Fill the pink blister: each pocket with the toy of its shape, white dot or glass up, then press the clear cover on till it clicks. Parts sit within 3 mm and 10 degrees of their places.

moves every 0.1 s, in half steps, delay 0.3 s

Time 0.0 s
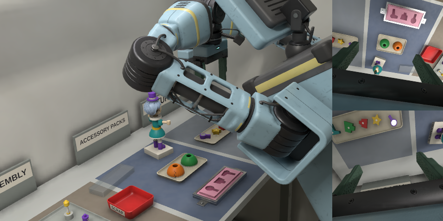C522 R517618603499600499438499422110e591576621 L527597528501600500438501421110e486560465

hold
R500496500 L500496500
R500484500e498502501 L502484499e493504510
R500468500e496494500 L502470499e490500516
R500456500501500502500e496480497 L500458500501500502500e493486514
R500448500e497472495 L500450500e499476512
R502442499e496466491 L502444499e502472510
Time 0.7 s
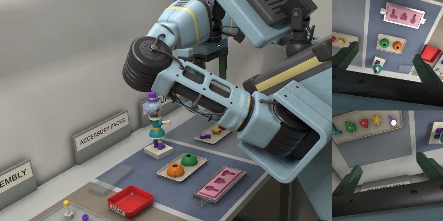C522 R517615603499600499438499421110e591576621 L527594528500600501438501421110e486560466

R500450500e498466492 L502452499e503472505
R500458500e499468494 L502460499e502472504
R500458500e501464493 L500458500e503468501
R500456500501500502500e503460492 L500458500e504466500
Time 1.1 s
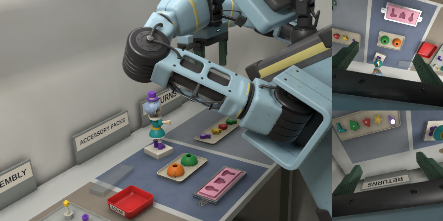C522 R517603603499600500438499421110e591570620 L527583528500600501438500421110e485555469

R502460499e502462490 L502460499503500501500e505466497
R500460500e501460488 L502460499e505466497
R500458500e502456486 L500458500500500500500e508464498
R499458498e501458484 L498458501e510464498
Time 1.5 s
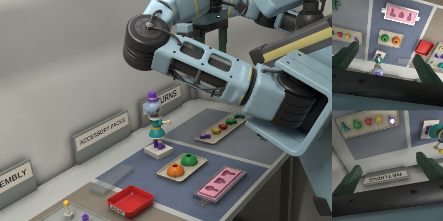C522 R517594603498600500438499421110e591562618 L527574527499600501439500421110e486549469

R500464500e501462484 L500464500e510468498
R500472500e502466481 L500470500e508476498
R498484501499500498500e501470479 L497480504499500498500e509480496
R498500501e499486485 L495494504e503494501
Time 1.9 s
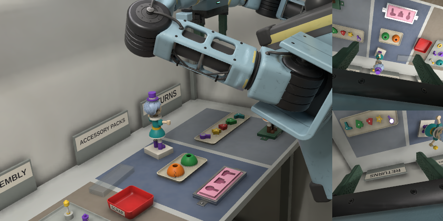C522 R517584603498600500438499421110e591553615 L527565527499600501438501421110e488541469

R499512503499500498500e497504495 L496506502499500498500e496508506
R499508503
hold
L502494499
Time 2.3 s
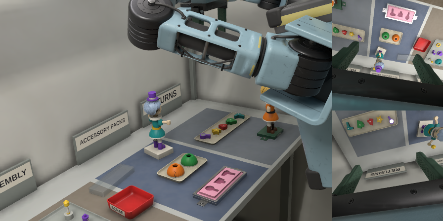C522 R517583603499600499438499421110e592547612 L527562528500600501438501421110e489537468

L502498499500500500460
L500522513500498500460e502494499
L498552534500496500460e507482501
L496574548498496501460e505496515
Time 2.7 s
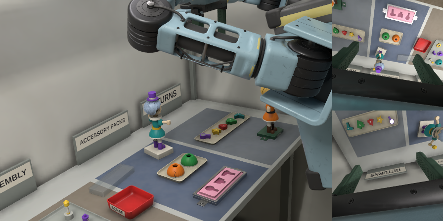C522 R517583603499600499438499421110e591548612 L527562528501600501438501421110e489538469

L498586556500496500460e502520532
L499594558500496500471
L497590559503494501500
L497590559503494501500
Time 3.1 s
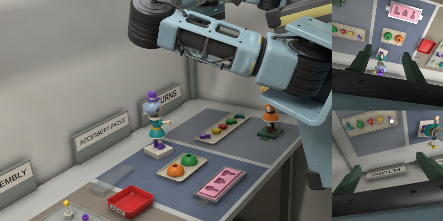C522 R517583603499600499438499421110e592548612 L526574536501600500440500420054e490537470

L499592560500494500500
L499592560500496500500
L498594561501496502500
L497592559503494501500
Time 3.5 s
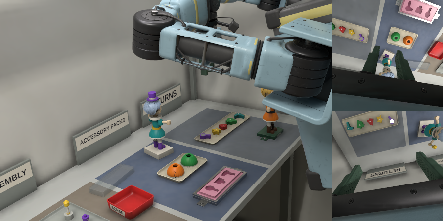C522 R517583603499600499438499421110e591548612 L525595548500600500444500417032e490546480

L499590558502494499500
L497590559500494500500
L498594561501494502500
L497592559
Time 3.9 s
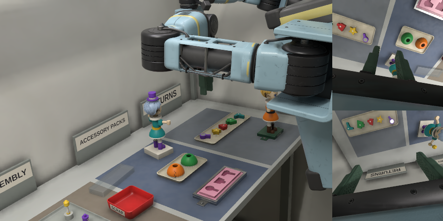C522 R517583603499600499438499421110e591548612 L525615561500600500447500415032e493558490

L497592559503496501500
L497590559502494499500
L499590558500494500500
L499584549501496502500e557542542
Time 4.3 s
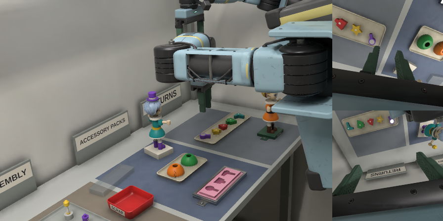C522 R517583603499600499438499421110e591548612 L524635574500600499450499413032e500570501

L499572536501496502500
L499546521
hold
hold
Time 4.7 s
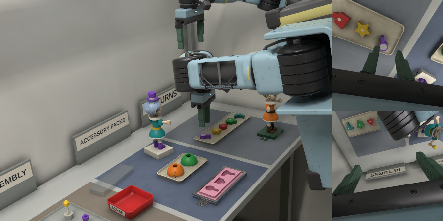C522 R517583603499600499438499421110e591548612 L523654585500600499454499411032e512581511

hold
L496514502502498499500
L495528503
L496528500502498499500
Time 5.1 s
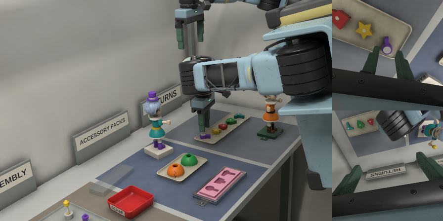C522 R517583603499600499438499421110e592548612 L523658587500600499455499411032e516584513

R500500500 L498518501
L500514500
L502516499
hold
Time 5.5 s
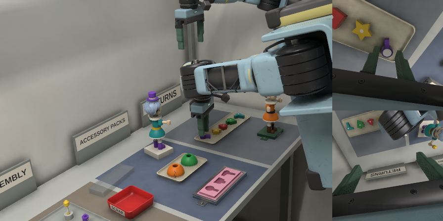C522 R517583603499600499438499421110e592548612 L522663587500600500456500410032e517587513

hold
hold
L500500500500500500492
hold
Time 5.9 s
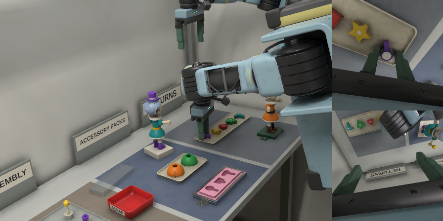C522 R517583603499600499438499421110e592548612 L522666587500600500456500410032e518589513

L500500500500500500492
L501500502500500500492
hold
L500500500500500500492
L499492498
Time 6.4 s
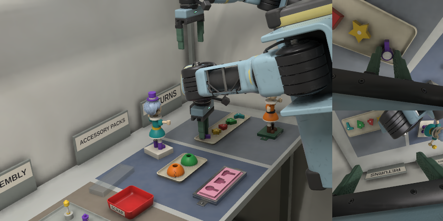C522 R517583603499600499438499421110e592548612 L522666587500600500456500410024e518589513

L497478499
L498458490500502500500
L500440471500506500500e452460474
L498444444500510500500e433458452
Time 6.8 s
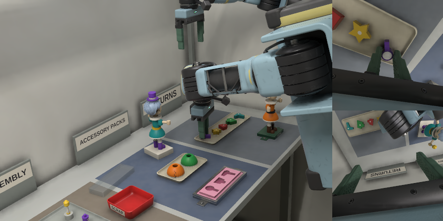C522 R517583603499600499438499421110e592548612 L522665587500600500456500410023e518588513

L497468413499514498500e424474432
L496492393497516499500e427488419
L494500388497516499500e433492414
L496500389499514498500e444490414
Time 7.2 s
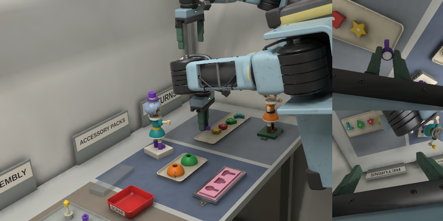C522 R517582603499600499438499421110e592548612 L522654581499600501452501412023e508581507

L498502388499514498500
L496500389498514501500
L496504387498516501500
L495502390499516498500
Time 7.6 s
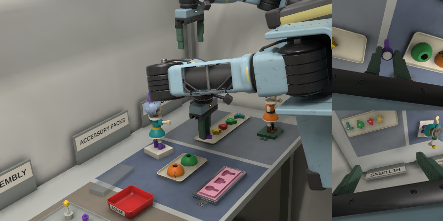C522 R517583603499600499438499421110e592548612 L522653558500600501442501418023e494579489

L496500392499514498500e475488408
L496502389497514499500e481486407
L497500391498514501500e488488404
L496502393500514500500e495490401
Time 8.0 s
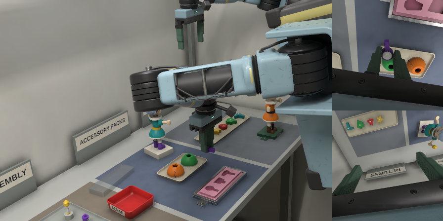C522 R517583603499600499438499421110e592548612 L521653534500600501433501425023e486577469

L495508396500514500500
L498518415498512501500
L499530445498508501500
L501528473497506499500
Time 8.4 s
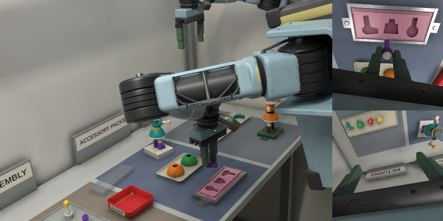C522 R517582603499600499438499421110e592548612 L521653510500600501426501433023e483575447

L499514489
L499502498500500500500
hold
hold
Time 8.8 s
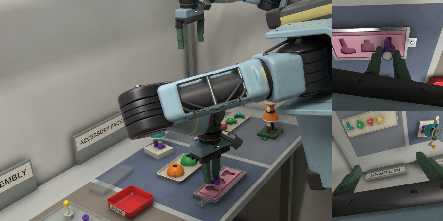C522 R517583603499600499438499421110e592548612 L521658497500600500421500438023e485576435

L496510502
L492518502500498500500
L496518500
L498514501
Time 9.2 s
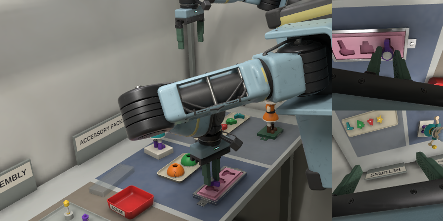C522 R517583603499600499438499421110e592548612 L521659497500600500421500438023e485576435

L500514500
L500512500
L500508500
hold
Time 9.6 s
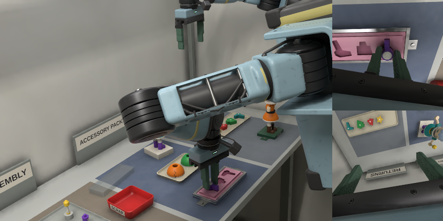C522 R517583603499600499438499421110e592548612 L520662497500600500422500437023e485578435

hold
R493500470e491486491 L500502500500500500510
R485500439e482480480 L500502500500500500506
R478500415e469486471
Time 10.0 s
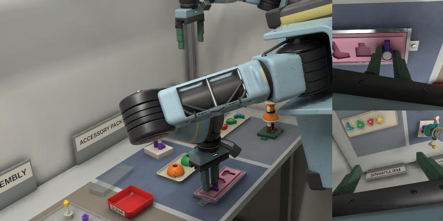C522 R517583603499600499438499421110e592548612 L520664497500600500422500438023e485579435

R474500402e461494463
R474502397e455496457 L500492500
R473500396500500500500e457494452 L500482500
R474500397 L500476500
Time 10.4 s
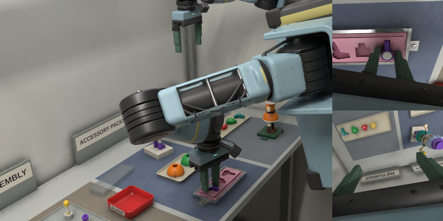C522 R513583589499600499438499421110e588546608 L520664497500600500422500438029e485579436

R474502397 L500472500
R472500398500500500500 L500466500
R473500400 L500466500
R476500412 L500470500e496480497
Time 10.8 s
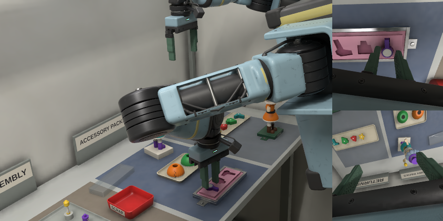C522 R508583567500600500438500422110e579545598 L520660497500600500422500438029e485578435

R483500431500500500500 L499480498e497482499
R490500460 L500488500
R496498486
hold
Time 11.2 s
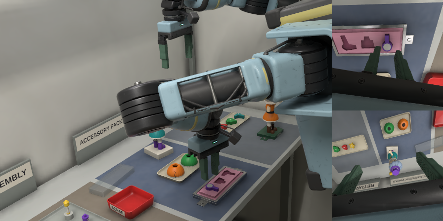C522 R503583546500600500438500422110e571544584 L520653497500600500422500438029e485574434

hold
hold
B499501495
B498501486
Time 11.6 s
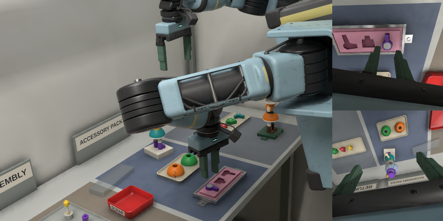C522 R502583543500600500438500422110e569544579 L520652497500600500422500438029e484573433

B496502476
B495503466
B494505457
B493506449
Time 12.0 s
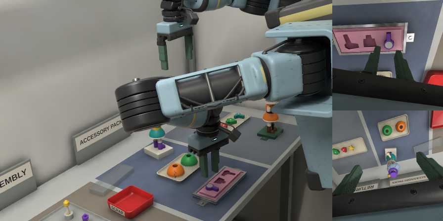C522 R504583545500600500436500423110e571544580 L520652499500600500420500440029e484573435

B491506442
B490507436
B490508429
B489508424
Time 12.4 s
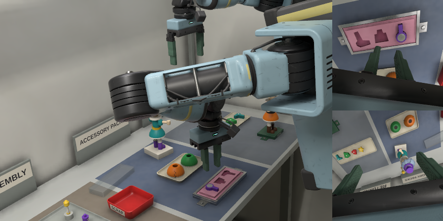C522 R512583556500600500426500433110e582544581 L522652508500600500413500451029e478573449

B489508422
B489509420
B489509420
B488509419
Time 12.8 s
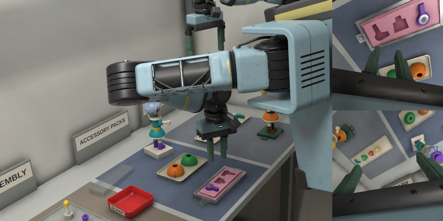C522 R530583571500600500413500450110e602544580 L529652521500600500404500471029e473573472

B488508421
B489508424
B490508428
B490507433
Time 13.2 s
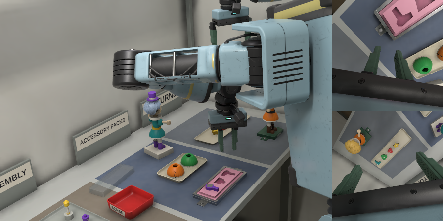C522 R552583582500600500404500473110e624544574 L539652534500600500400500495029e473573500

B491506440
B493505448
B494505456
B495504464
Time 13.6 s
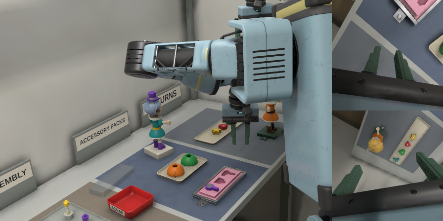C522 R573583587500600500400500494110e643544563 L551652543500600500401500516029e479573525

B496503474
B497501484
hold
hold
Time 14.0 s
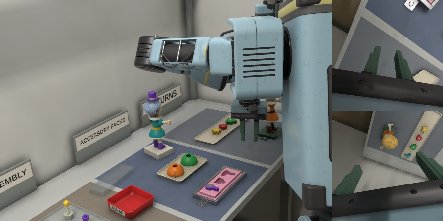C522 R586583588500600500400500506110e653544555 L558652547500600500404500528029e485573539

hold
hold
hold
hold
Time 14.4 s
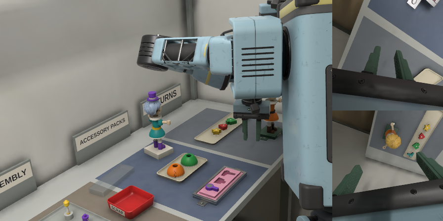C522 R588583588500600500400500508110e655544553 L559652548500600500405500530029e487573542

L500486500
L499468503500498500500
L494446511500492500500
L490434527500484500514
L480448556500478500500
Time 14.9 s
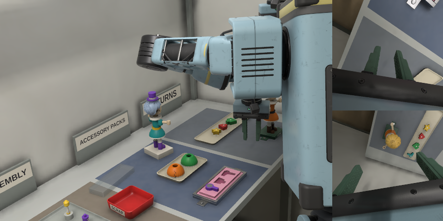C522 R588583588500600500400500508110e655544553 L559651548500600500405500530029e487572542

L470472582500476500500
L465490594498474501500e496486495
L465498596500474500500e504488505
L464500598501474502500
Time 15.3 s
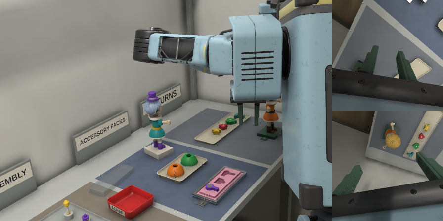C522 R588583588500600500400500508110e655544553 L557640554501600500402500520043e484566539

L465502596501474502500
L467500599500474500500
L472502600500474500500
L481500600503474501500e536498534
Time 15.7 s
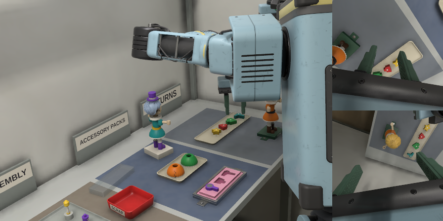C522 R588583588500600500400500508110e655544553 L549638574500600500400500501043e484564539

L490500602503474501500e546498540
L506500601501474502500e560504547
L521502596501474502500e572510550
L545500587503474501500e584508551
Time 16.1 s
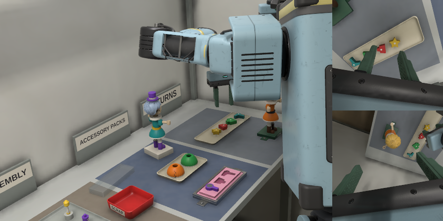C522 R588583588500600500400500508110e655544553 L543638596500600499402500481043e489565545

L566504575502472499500e592512550
L576518564500472500500e599520546
L571538553501474502500e599530537
L549566534503474501500e578542521
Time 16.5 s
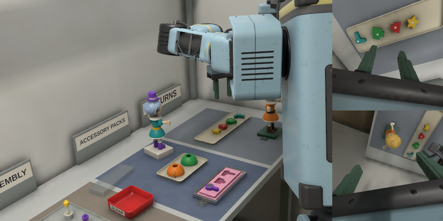C522 R588583588500600500400500508110e655543553 L547638617500600500408500462043e504566555

L524586518503474501500e554550508
L506586504502480499500
L502570499502486499500
L501538502
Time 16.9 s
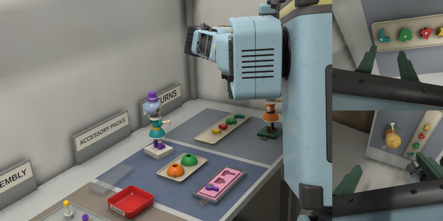C522 R588583588500600500400500508110e655544553 L560646628500600499417500444043e524572563

hold
L500500500500500500500
hold
L500502500
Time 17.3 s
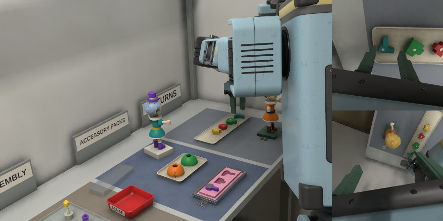C522 R588583588500600500400500508110e655544553 L561660629500600500424500435043e530581563

L502510499500498500500
L502520499500494500500
L503522501
L501518502
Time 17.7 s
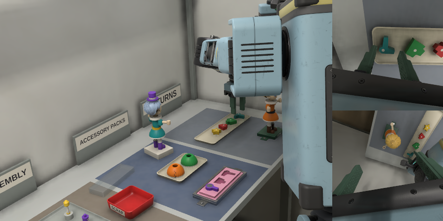C522 R588583588500600500400500508110e655544553 L561661629500600500424500435043e530581563

L500512500
hold
hold
L500498500500500500492
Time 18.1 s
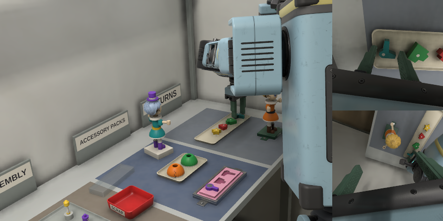C522 R588583588500600500400500508110e655544553 L561665629500600500426500433043e532584563

hold
L500500500500500500492
L500500500501500502492
hold
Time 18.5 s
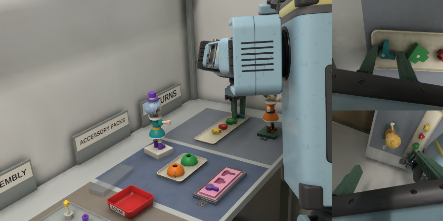C522 R588583588500600500400500508110e655544553 L561665629500600500426500433035e532584563

hold
L500500500500500500492
hold
hold
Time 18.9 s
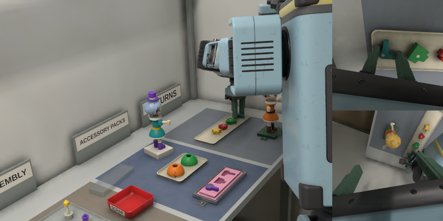C522 R588583588500600500400500508110e655544553 L562665629500600500426500433033e532584563

L498486501
L498468501
L500444500
L502436499e480458505
L502452499
hold
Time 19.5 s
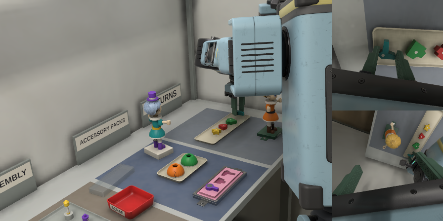C522 R588583588500600500400500508110e655544553 L561661629499600501426500433033e530582563

L500500500497500499500
hold
L500500500
B500499501
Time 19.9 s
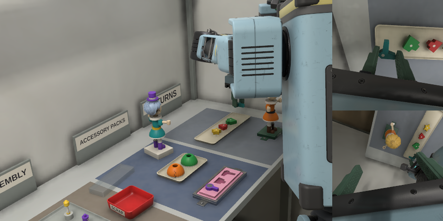C522 R588583588500600500400500508110e655544553 L562653629500600500426500433033e527576564

B498495510
B495488526
B491479543
B488473555
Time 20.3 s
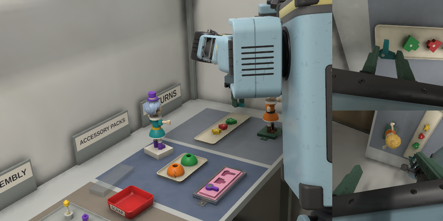C522 R588583588500600500400500508110e655544553 L561653629500600500426500433033e528576564

B487470560
B488471558
B490474551
B493481538
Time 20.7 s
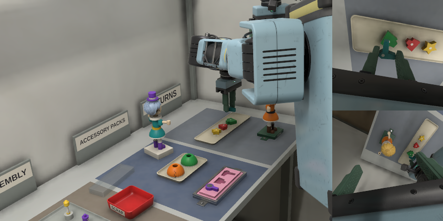C522 R581583580500600500400500494110e653544554 L549653616500600500436500423033e525576550

B496490521
hold
hold
hold
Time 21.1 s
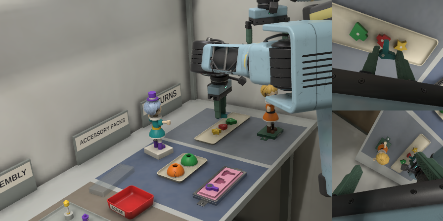C522 R577583570500600500402500480110e650544555 L540653602500600500447500415033e525576532

hold
hold
hold
hold
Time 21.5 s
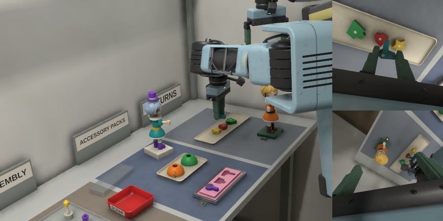C522 R576583571500600500402500480110e650544555 L539653603500600500447500415033e525576531

L497500495
L488500470
L476500440500502500500
L470500417500504500500
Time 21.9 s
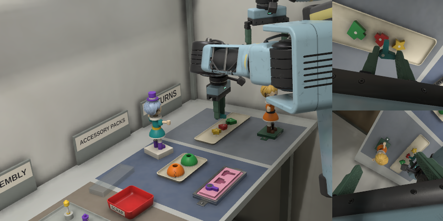C522 R576583570500600500402500480110e650544555 L539653602500600500447500415033e525576531

L471500405
L477500400499502498500e424480432
L481500398499504498500
L488500400
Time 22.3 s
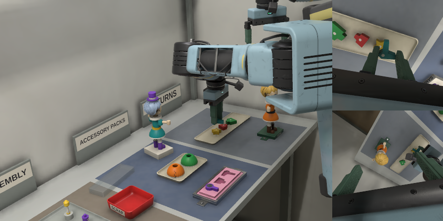C522 R576583570500600500402500480110e650544555 L535653589499600500446500416033e512574522

L490500399498504501500
L493500400498504501500
L497500400e459490431
L499502399499504498500e465490430
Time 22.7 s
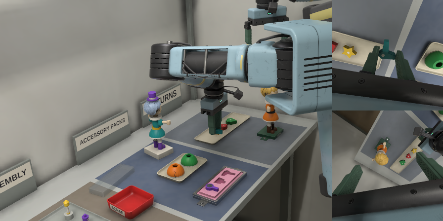C522 R576583570500600500402500480110e650544555 L532653567500600501444500417033e497571507

L501500398
L502500400500504500500
L501504398498504501500
L501504404
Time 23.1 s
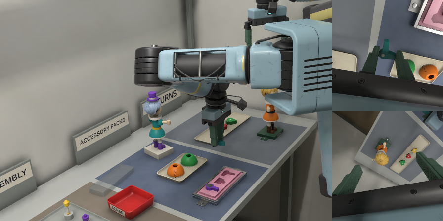C522 R576583570500600500402500480110e650544555 L531653545500600501441501419033e488569491

L502508411499502498500
L501518436499502498500
L499524461
L500518482498502501500
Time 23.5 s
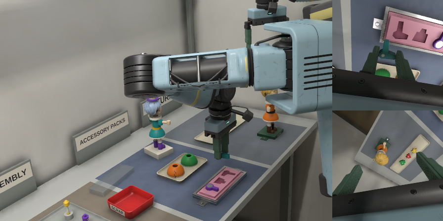C522 R576583570500600500402500480110e650544555 L532653524500600500440500420033e483570474

hold
hold
hold
L510510502500496500500
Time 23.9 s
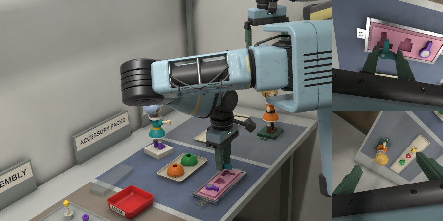C522 R576583570500600500402500480110e650544555 L532657516500600500439500421033e482571467

L517520503
L514518502500496500500e504506522
L504512500e501500513
L500510500
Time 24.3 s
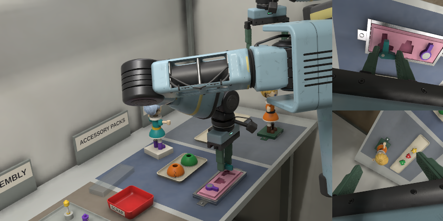C522 R576583570500600500402500480110e650543555 L533659516500600500440500420033e482571469

L500512500
L500512500
L500512500
L500508500
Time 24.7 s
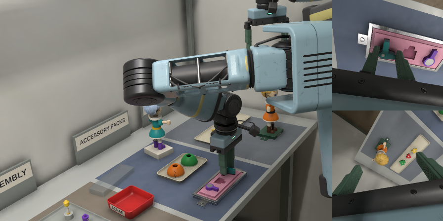C522 R576583570500600500402500480110e650544555 L534662516500600500441500419033e482572472

hold
hold
L500502500500500500510
L500502500500500500506
hold
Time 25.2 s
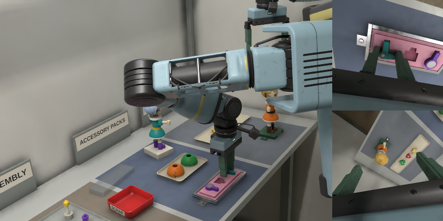C522 R576583570500600500402500480110e650544555 L534663516500600500441500419033e483573473

hold
L500492500
L500478500
L501466515500504500500
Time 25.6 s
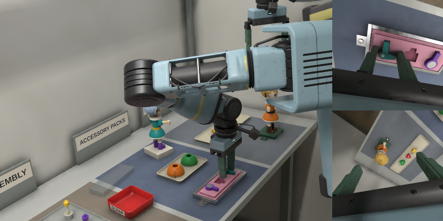C522 R576583570500600500402500480110e650544555 L534664516500600500441500419039e483573473

L504460542500508500500
L507468572500510500500
L510484592500512500500e520492575
L512496600500512500500e527494585
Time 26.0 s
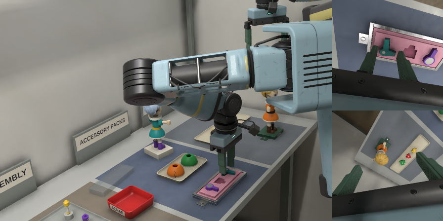C522 R576583570500600500402500480110e650544555 L534660517500600500440500420039e482572472

L513500602500514500500e533496584
L512502600500514500500
L513500602501514502500
L512502600501514502500
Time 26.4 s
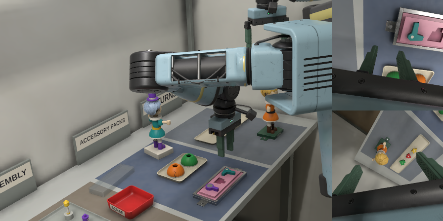C522 R576583570500600500402500480110e650544555 L536655536500600500433500425039e486570486

L511500603502514499500
L511500603502514499500e551502567
L512500600500514500500e556502567
L511498603501514502500e562508566
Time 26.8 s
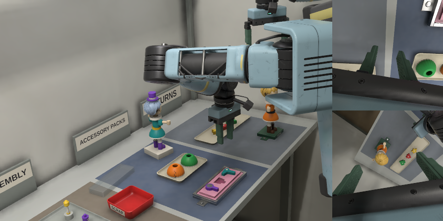C522 R576583570500600500402500480110e650544555 L539655558500600499426499433039e494571503

L511500603501514502500e568516561
L512500600502512499500e576518557
L510504592502512499500e580520553
L508512583501512502500
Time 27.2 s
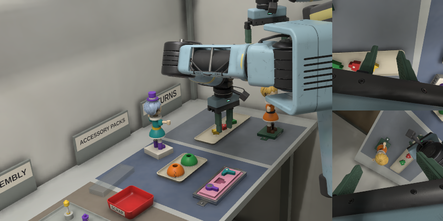C522 R576583570500600500402500480110e650544555 L541655580500600499419500441039e507573518

L505526562501508502500
L503534543501506502500
L499524521
hold
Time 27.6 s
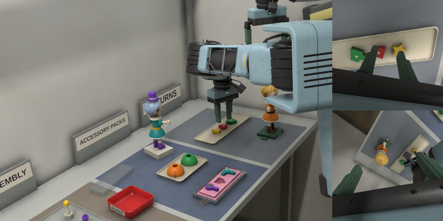C522 R576583570500600500402500480110e650544555 L543656600500600500414500449039e524577530

hold
hold
L500500500
L500500500500500500497
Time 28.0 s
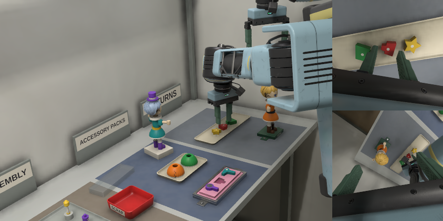C522 R576583570500600500402500480110e650544555 L543661606500600500412500452039e534582534

L500508500
L501518497
L503522496
L502520499
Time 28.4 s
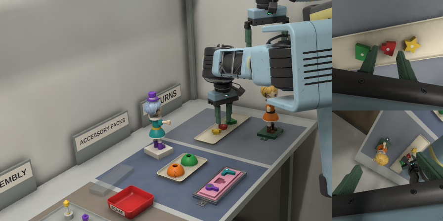C522 R576583570500600500402500480110e650544555 L543661606500600500412500452036e534582534

L500514500
L500506500
hold
L500500500502500499492
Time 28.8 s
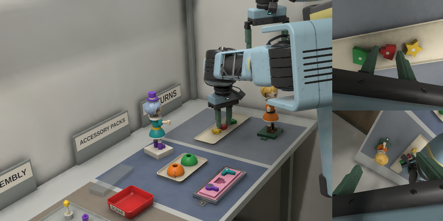C522 R576583570500600500402500480110e650544555 L543665606500600500412500452036e535585534

hold
hold
L500500500500500500492
hold
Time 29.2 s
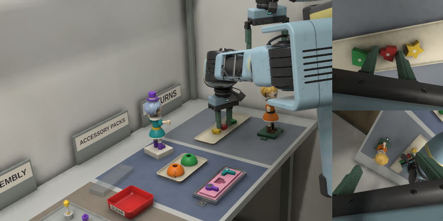C522 R576583570500600500402500480110e650544555 L543665606500600500412500452034e535585533

L500500500498500501492
L500496500
L500482500
L498464496502502499500
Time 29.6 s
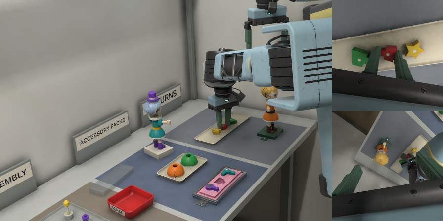C522 R576583570500600500402500480110e650544555 L543665606500600501412500452028e535585533

L496446478500512500500
L491442453500522500500e420448471
L487460429499526498500e409454457
L483484408497530499500e408470446
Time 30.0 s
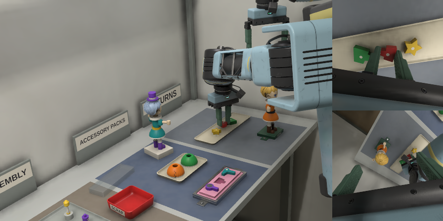C522 R576583570500600500402500480110e650544555 L543662605500600501412500452028e533583533

L482500396497532499500e413482437
L483498393499534498500e420482434
L482500391499534498500
L483504389498534501500
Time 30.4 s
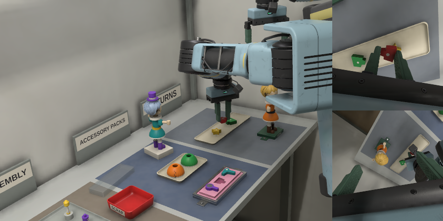C522 R576583570500600500402500480110e650544555 L541653591500600500405500470028e514574524

L482500391498534501500
L482500391497534499500
L481502394499534498500e455490424
L480502392500534500500
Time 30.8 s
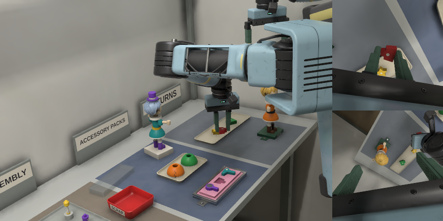C522 R576583570500600500402500480110e650544555 L538653568500600501400500494028e498570509

L483500393500534500500
L482500391498534501500
L483500393498534501500
L483500393498534501500
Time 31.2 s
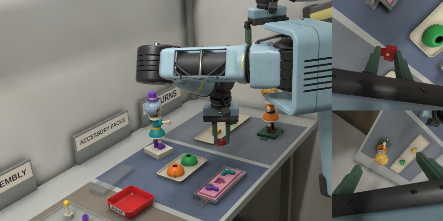C522 R576583570500600500402500480110e650543555 L534653545500600501402500520028e488569491

L483506398498532501500
L484514404499530498500
L488524433499522498500
L494532463498514501500
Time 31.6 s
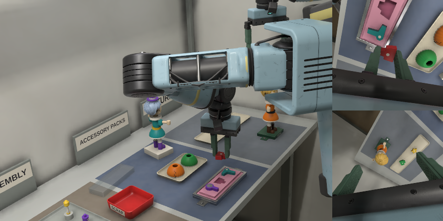C522 R576583570500600500402500480110e650544555 L531653522500600501410499544028e482569471

L498522486498508501500
hold
L500500500
hold
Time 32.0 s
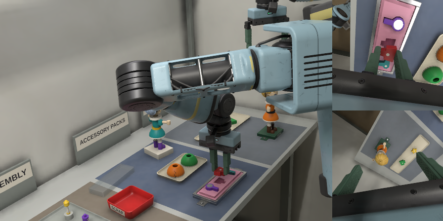C522 R576583570500600500402500480110e650544555 L529658507500600500419500559028e481570457

L500502500
L500508500
L499516498500498500500
L499516498
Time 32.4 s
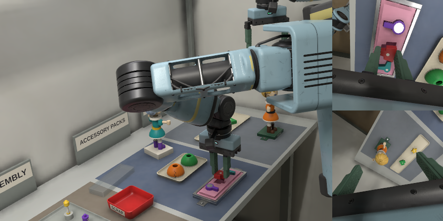C522 R576583570500600500402500480110e650544555 L529659506500600500420500560028e481570456

L500514500
L500512500
L500512500
L500508500
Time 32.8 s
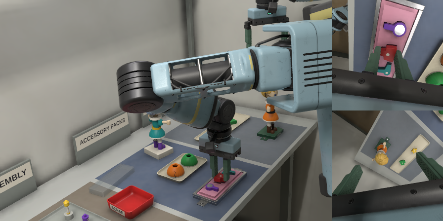C522 R576583570500600500402500480110e650544555 L528661506500600500419500559028e481571457

hold
hold
L500500500500500500510
L500500500500500500506
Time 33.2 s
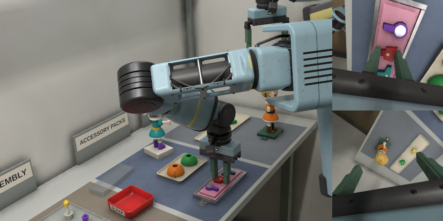C522 R576583570500600500402500480110e650544555 L528664506500600500419500559028e481571459

hold
hold
L500492500
L500480500
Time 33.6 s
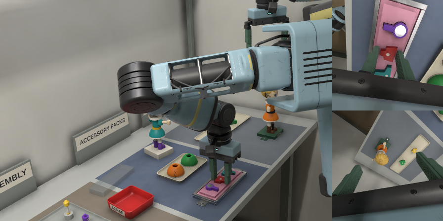C522 R576583570500600500402500480110e650544555 L528664506500600500419500559034e481571459

L481468502
L451460508500498500500
L422468512500496500537
L401484515500496500500
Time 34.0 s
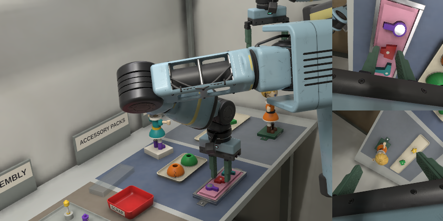C522 R576583570500600500402500480110e650544555 L528661506500600500419500559034e481571458

L390496516500496500500
L389500517
L389500517501496502500
L390500516501496502500
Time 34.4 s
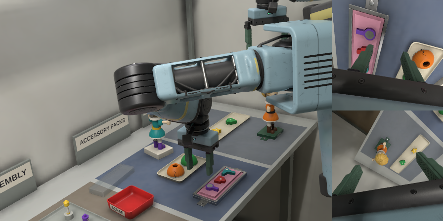C522 R576583570500600500402500480110e650544555 L510655508500600500418500557064e482568446

L389502517500496500500
L387500518500496500500
L389500517499496503500
L390500516499496503500
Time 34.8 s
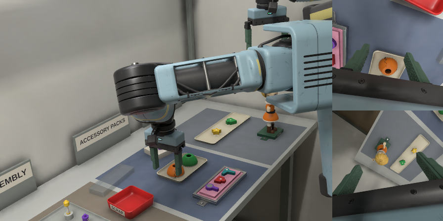C522 R576583570500600500402500480110e650544555 L486655511500600500416500555071e482567442

L391502518501496502500
L389502517501496502500
L403514515500496500500e497504559
L427530510500496500500
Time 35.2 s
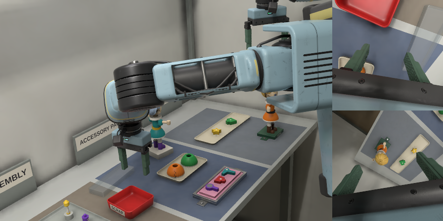C522 R576583570500600500402500480110e650544555 L462655515500600500415500552071e481567447

L453528509
hold
hold
L500500500
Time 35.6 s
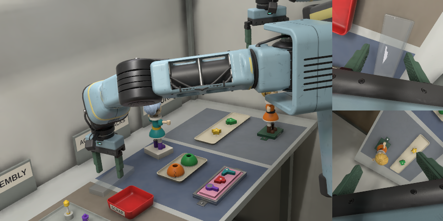C522 R576583570500600500402500480110e650544555 L444659517501600500413501550071e481569459

hold
hold
L499512498498500501497
L499524498
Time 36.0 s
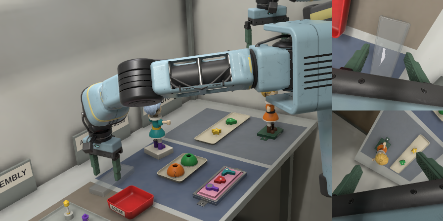C522 R576583570500600500402500480110e650544555 L443661517500600501413500550071e481569462

L499528498
L500524500
L500514500
hold
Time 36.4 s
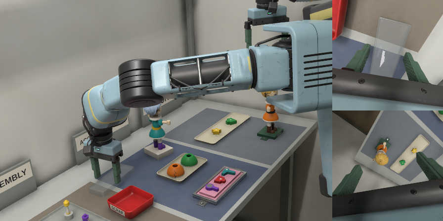C522 R576583570500600500402500480110e650544555 L442664517500600500413500550068e481570463

hold
L500500500500500500497
hold
L500500500500500500497
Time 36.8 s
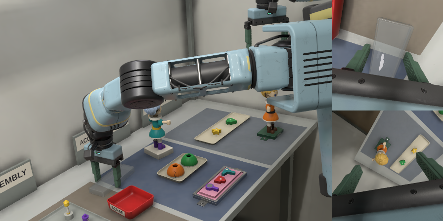C522 R576583570500600500402500480110e650544555 L442666517500600500413500550068e481572465

hold
L500500500500500500497
hold
L500500500500500500497
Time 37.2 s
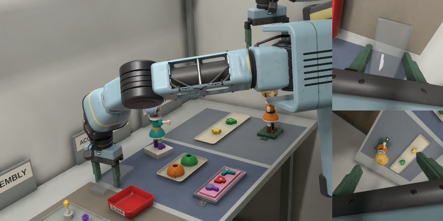C522 R576583570500600500402500480110e650544555 L442666517500600500413500550062e481572465

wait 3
L500486500
L502468499
L514446498
L533436491500502500500
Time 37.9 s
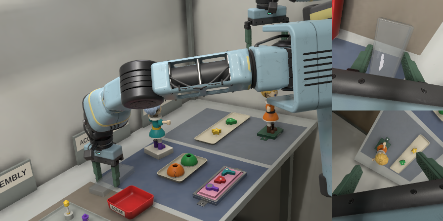C522 R576583570500600500402500480110e650544555 L442666517500600500413500550058e481572465

L564450485500504500500
L588476481500504500500
L599492480500504500500
L602498481500504500500
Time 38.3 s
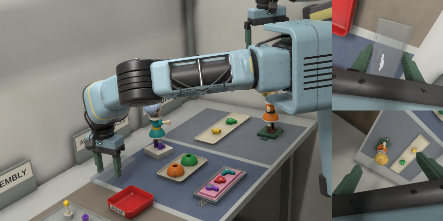C522 R576583570500600500402500480110e650544555 L446656517500600500414500550058e481568457

L605502479499504498500
L604502478499504498500
L603500478499504498500e507504472
L603500478501504497500e506504480
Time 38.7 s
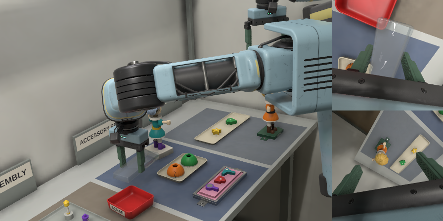C522 R576583570500600500402500480110e650544555 L466653513499600500415499553058e482567445

L603502478501504497500e504502489
L602498481500504500500e502500495
L604502478499504498500
L603502478499504498500
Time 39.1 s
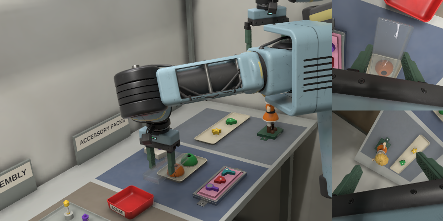C522 R576583570500600499402500480110e650544555 L488653508500600500417500555058e483567439

L596506479500504500500
L588514481500504500500
L565526487
L537532494499502498500
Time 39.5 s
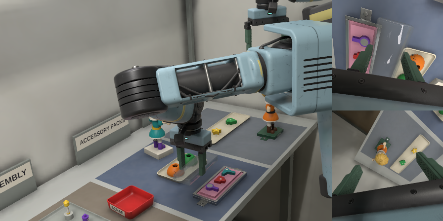C522 R576583570500600500402500480110e650544555 L511653504500600500418500558058e483568440

L514522496
hold
hold
hold
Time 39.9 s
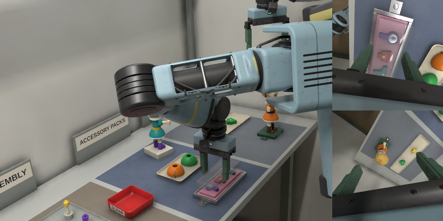C522 R576583570500600500402500480110e650544555 L525658502499600500420499559058e481569448

hold
hold
L499500503
hold
hold
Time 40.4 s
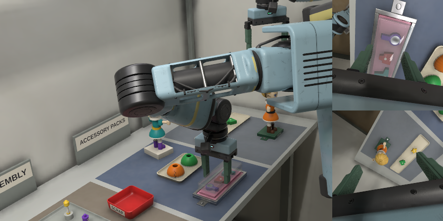C522 R576583570500600500402500480110e650544555 L525659501500600500420500560058e481569449

hold
L499504503490500493500
L497508504483500488500
L498510505
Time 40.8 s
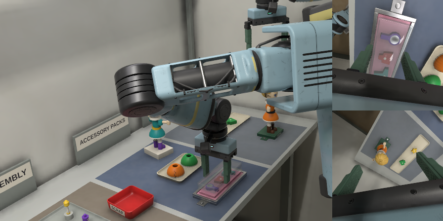C522 R576583570500600500402500480110e650544555 L525659502500600500420500560058e481570449

L501510502496500497500
L501506497
L500504496
L500502496
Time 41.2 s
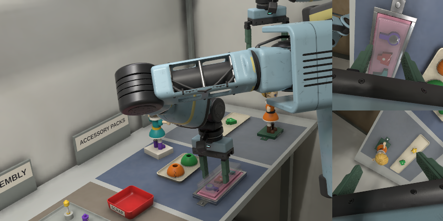C522 R576583571500600500402500480110e650544555 L525661502505600492420509559058e481570452

L500504496501500502500
L501510497510500507500
L502514499516500510500
L502508499512500507500
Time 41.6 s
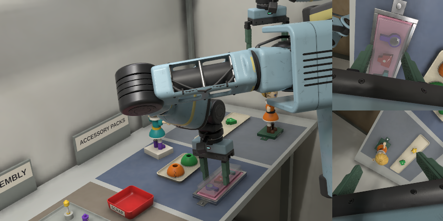C522 R576583570500600500402500480110e650544555 L525662502505600492420509559058e481570452

hold
hold
L500504500499500498507
hold
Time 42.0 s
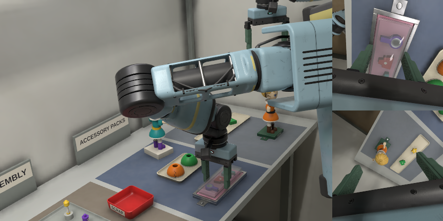C522 R576583570500600500402500480110e650544555 L525663501499600500420499560058e481570451

L498502501
hold
L501496502
L500482500
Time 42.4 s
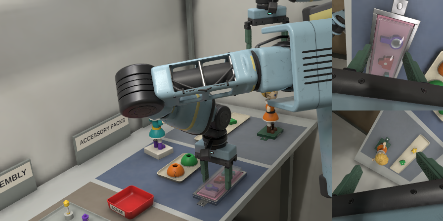C522 R576583570500600500402500480110e650544555 L525664501500600500420500560065e481571451

L501468502
L505474506
L510486513500500500465
L514496520
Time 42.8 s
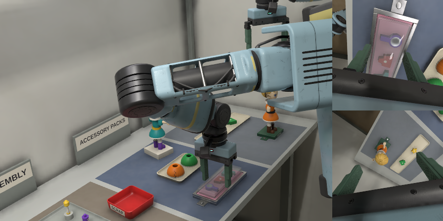C522 R576583570500600500402500480110e650544555 L525661502500600500420500560065e481570450

L516502524
L511506515e499498531
L504508505
L501512502
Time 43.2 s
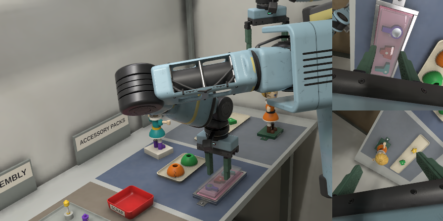C522 R576583570500600500402500480110e650544555 L527658505500600500420500560038e481570452

L501518497
L500516500
L500520500
L500526500
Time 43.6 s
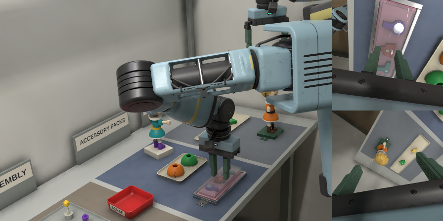C522 R576583570500600500402500480110e650544555 L528661506500600500420500560030e481570457

L500530500
hold
hold
hold
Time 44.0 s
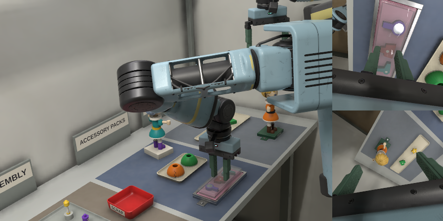C522 R576583570500600500402500480110e650544555 L528661506500600500420500560030e481570457

hold
L500498500
L498464501500500500540
L499426503500500500540
L502406499502500499540
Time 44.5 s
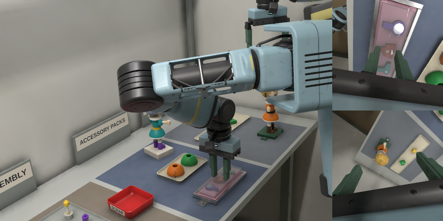C522 R576583570500600500402500480110e650544555 L528661506500600500420500560030e481570458

L499414498500500500540
L498442501500500500540
L499474503500500500533
hold
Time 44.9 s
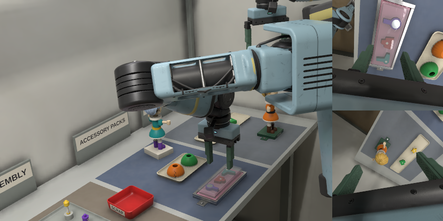C522 R576583570500600500402500480110e650544555 L528648506500600500420500559063e481568451

hold
hold
hold
hold
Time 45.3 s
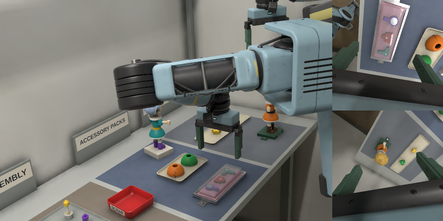C522 R576583570500600500402500480110e650544555 L528640506500600500420500559110e481567448

hold
hold
hold
hold
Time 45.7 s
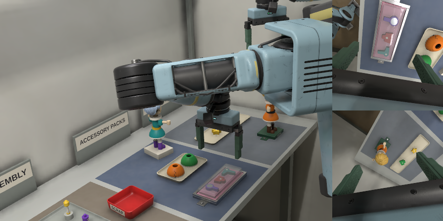C522 R576583570500600500402500480110e650544555 L528640506500600500420500559110e481567448

hold
hold
hold
hold
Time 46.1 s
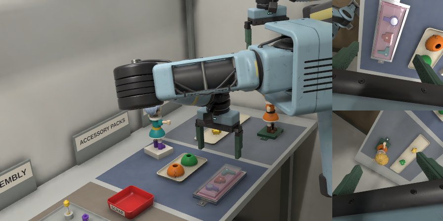C522 R576583570500600500402500480110e650544555 L528640506500600500420500559110e481567448

done
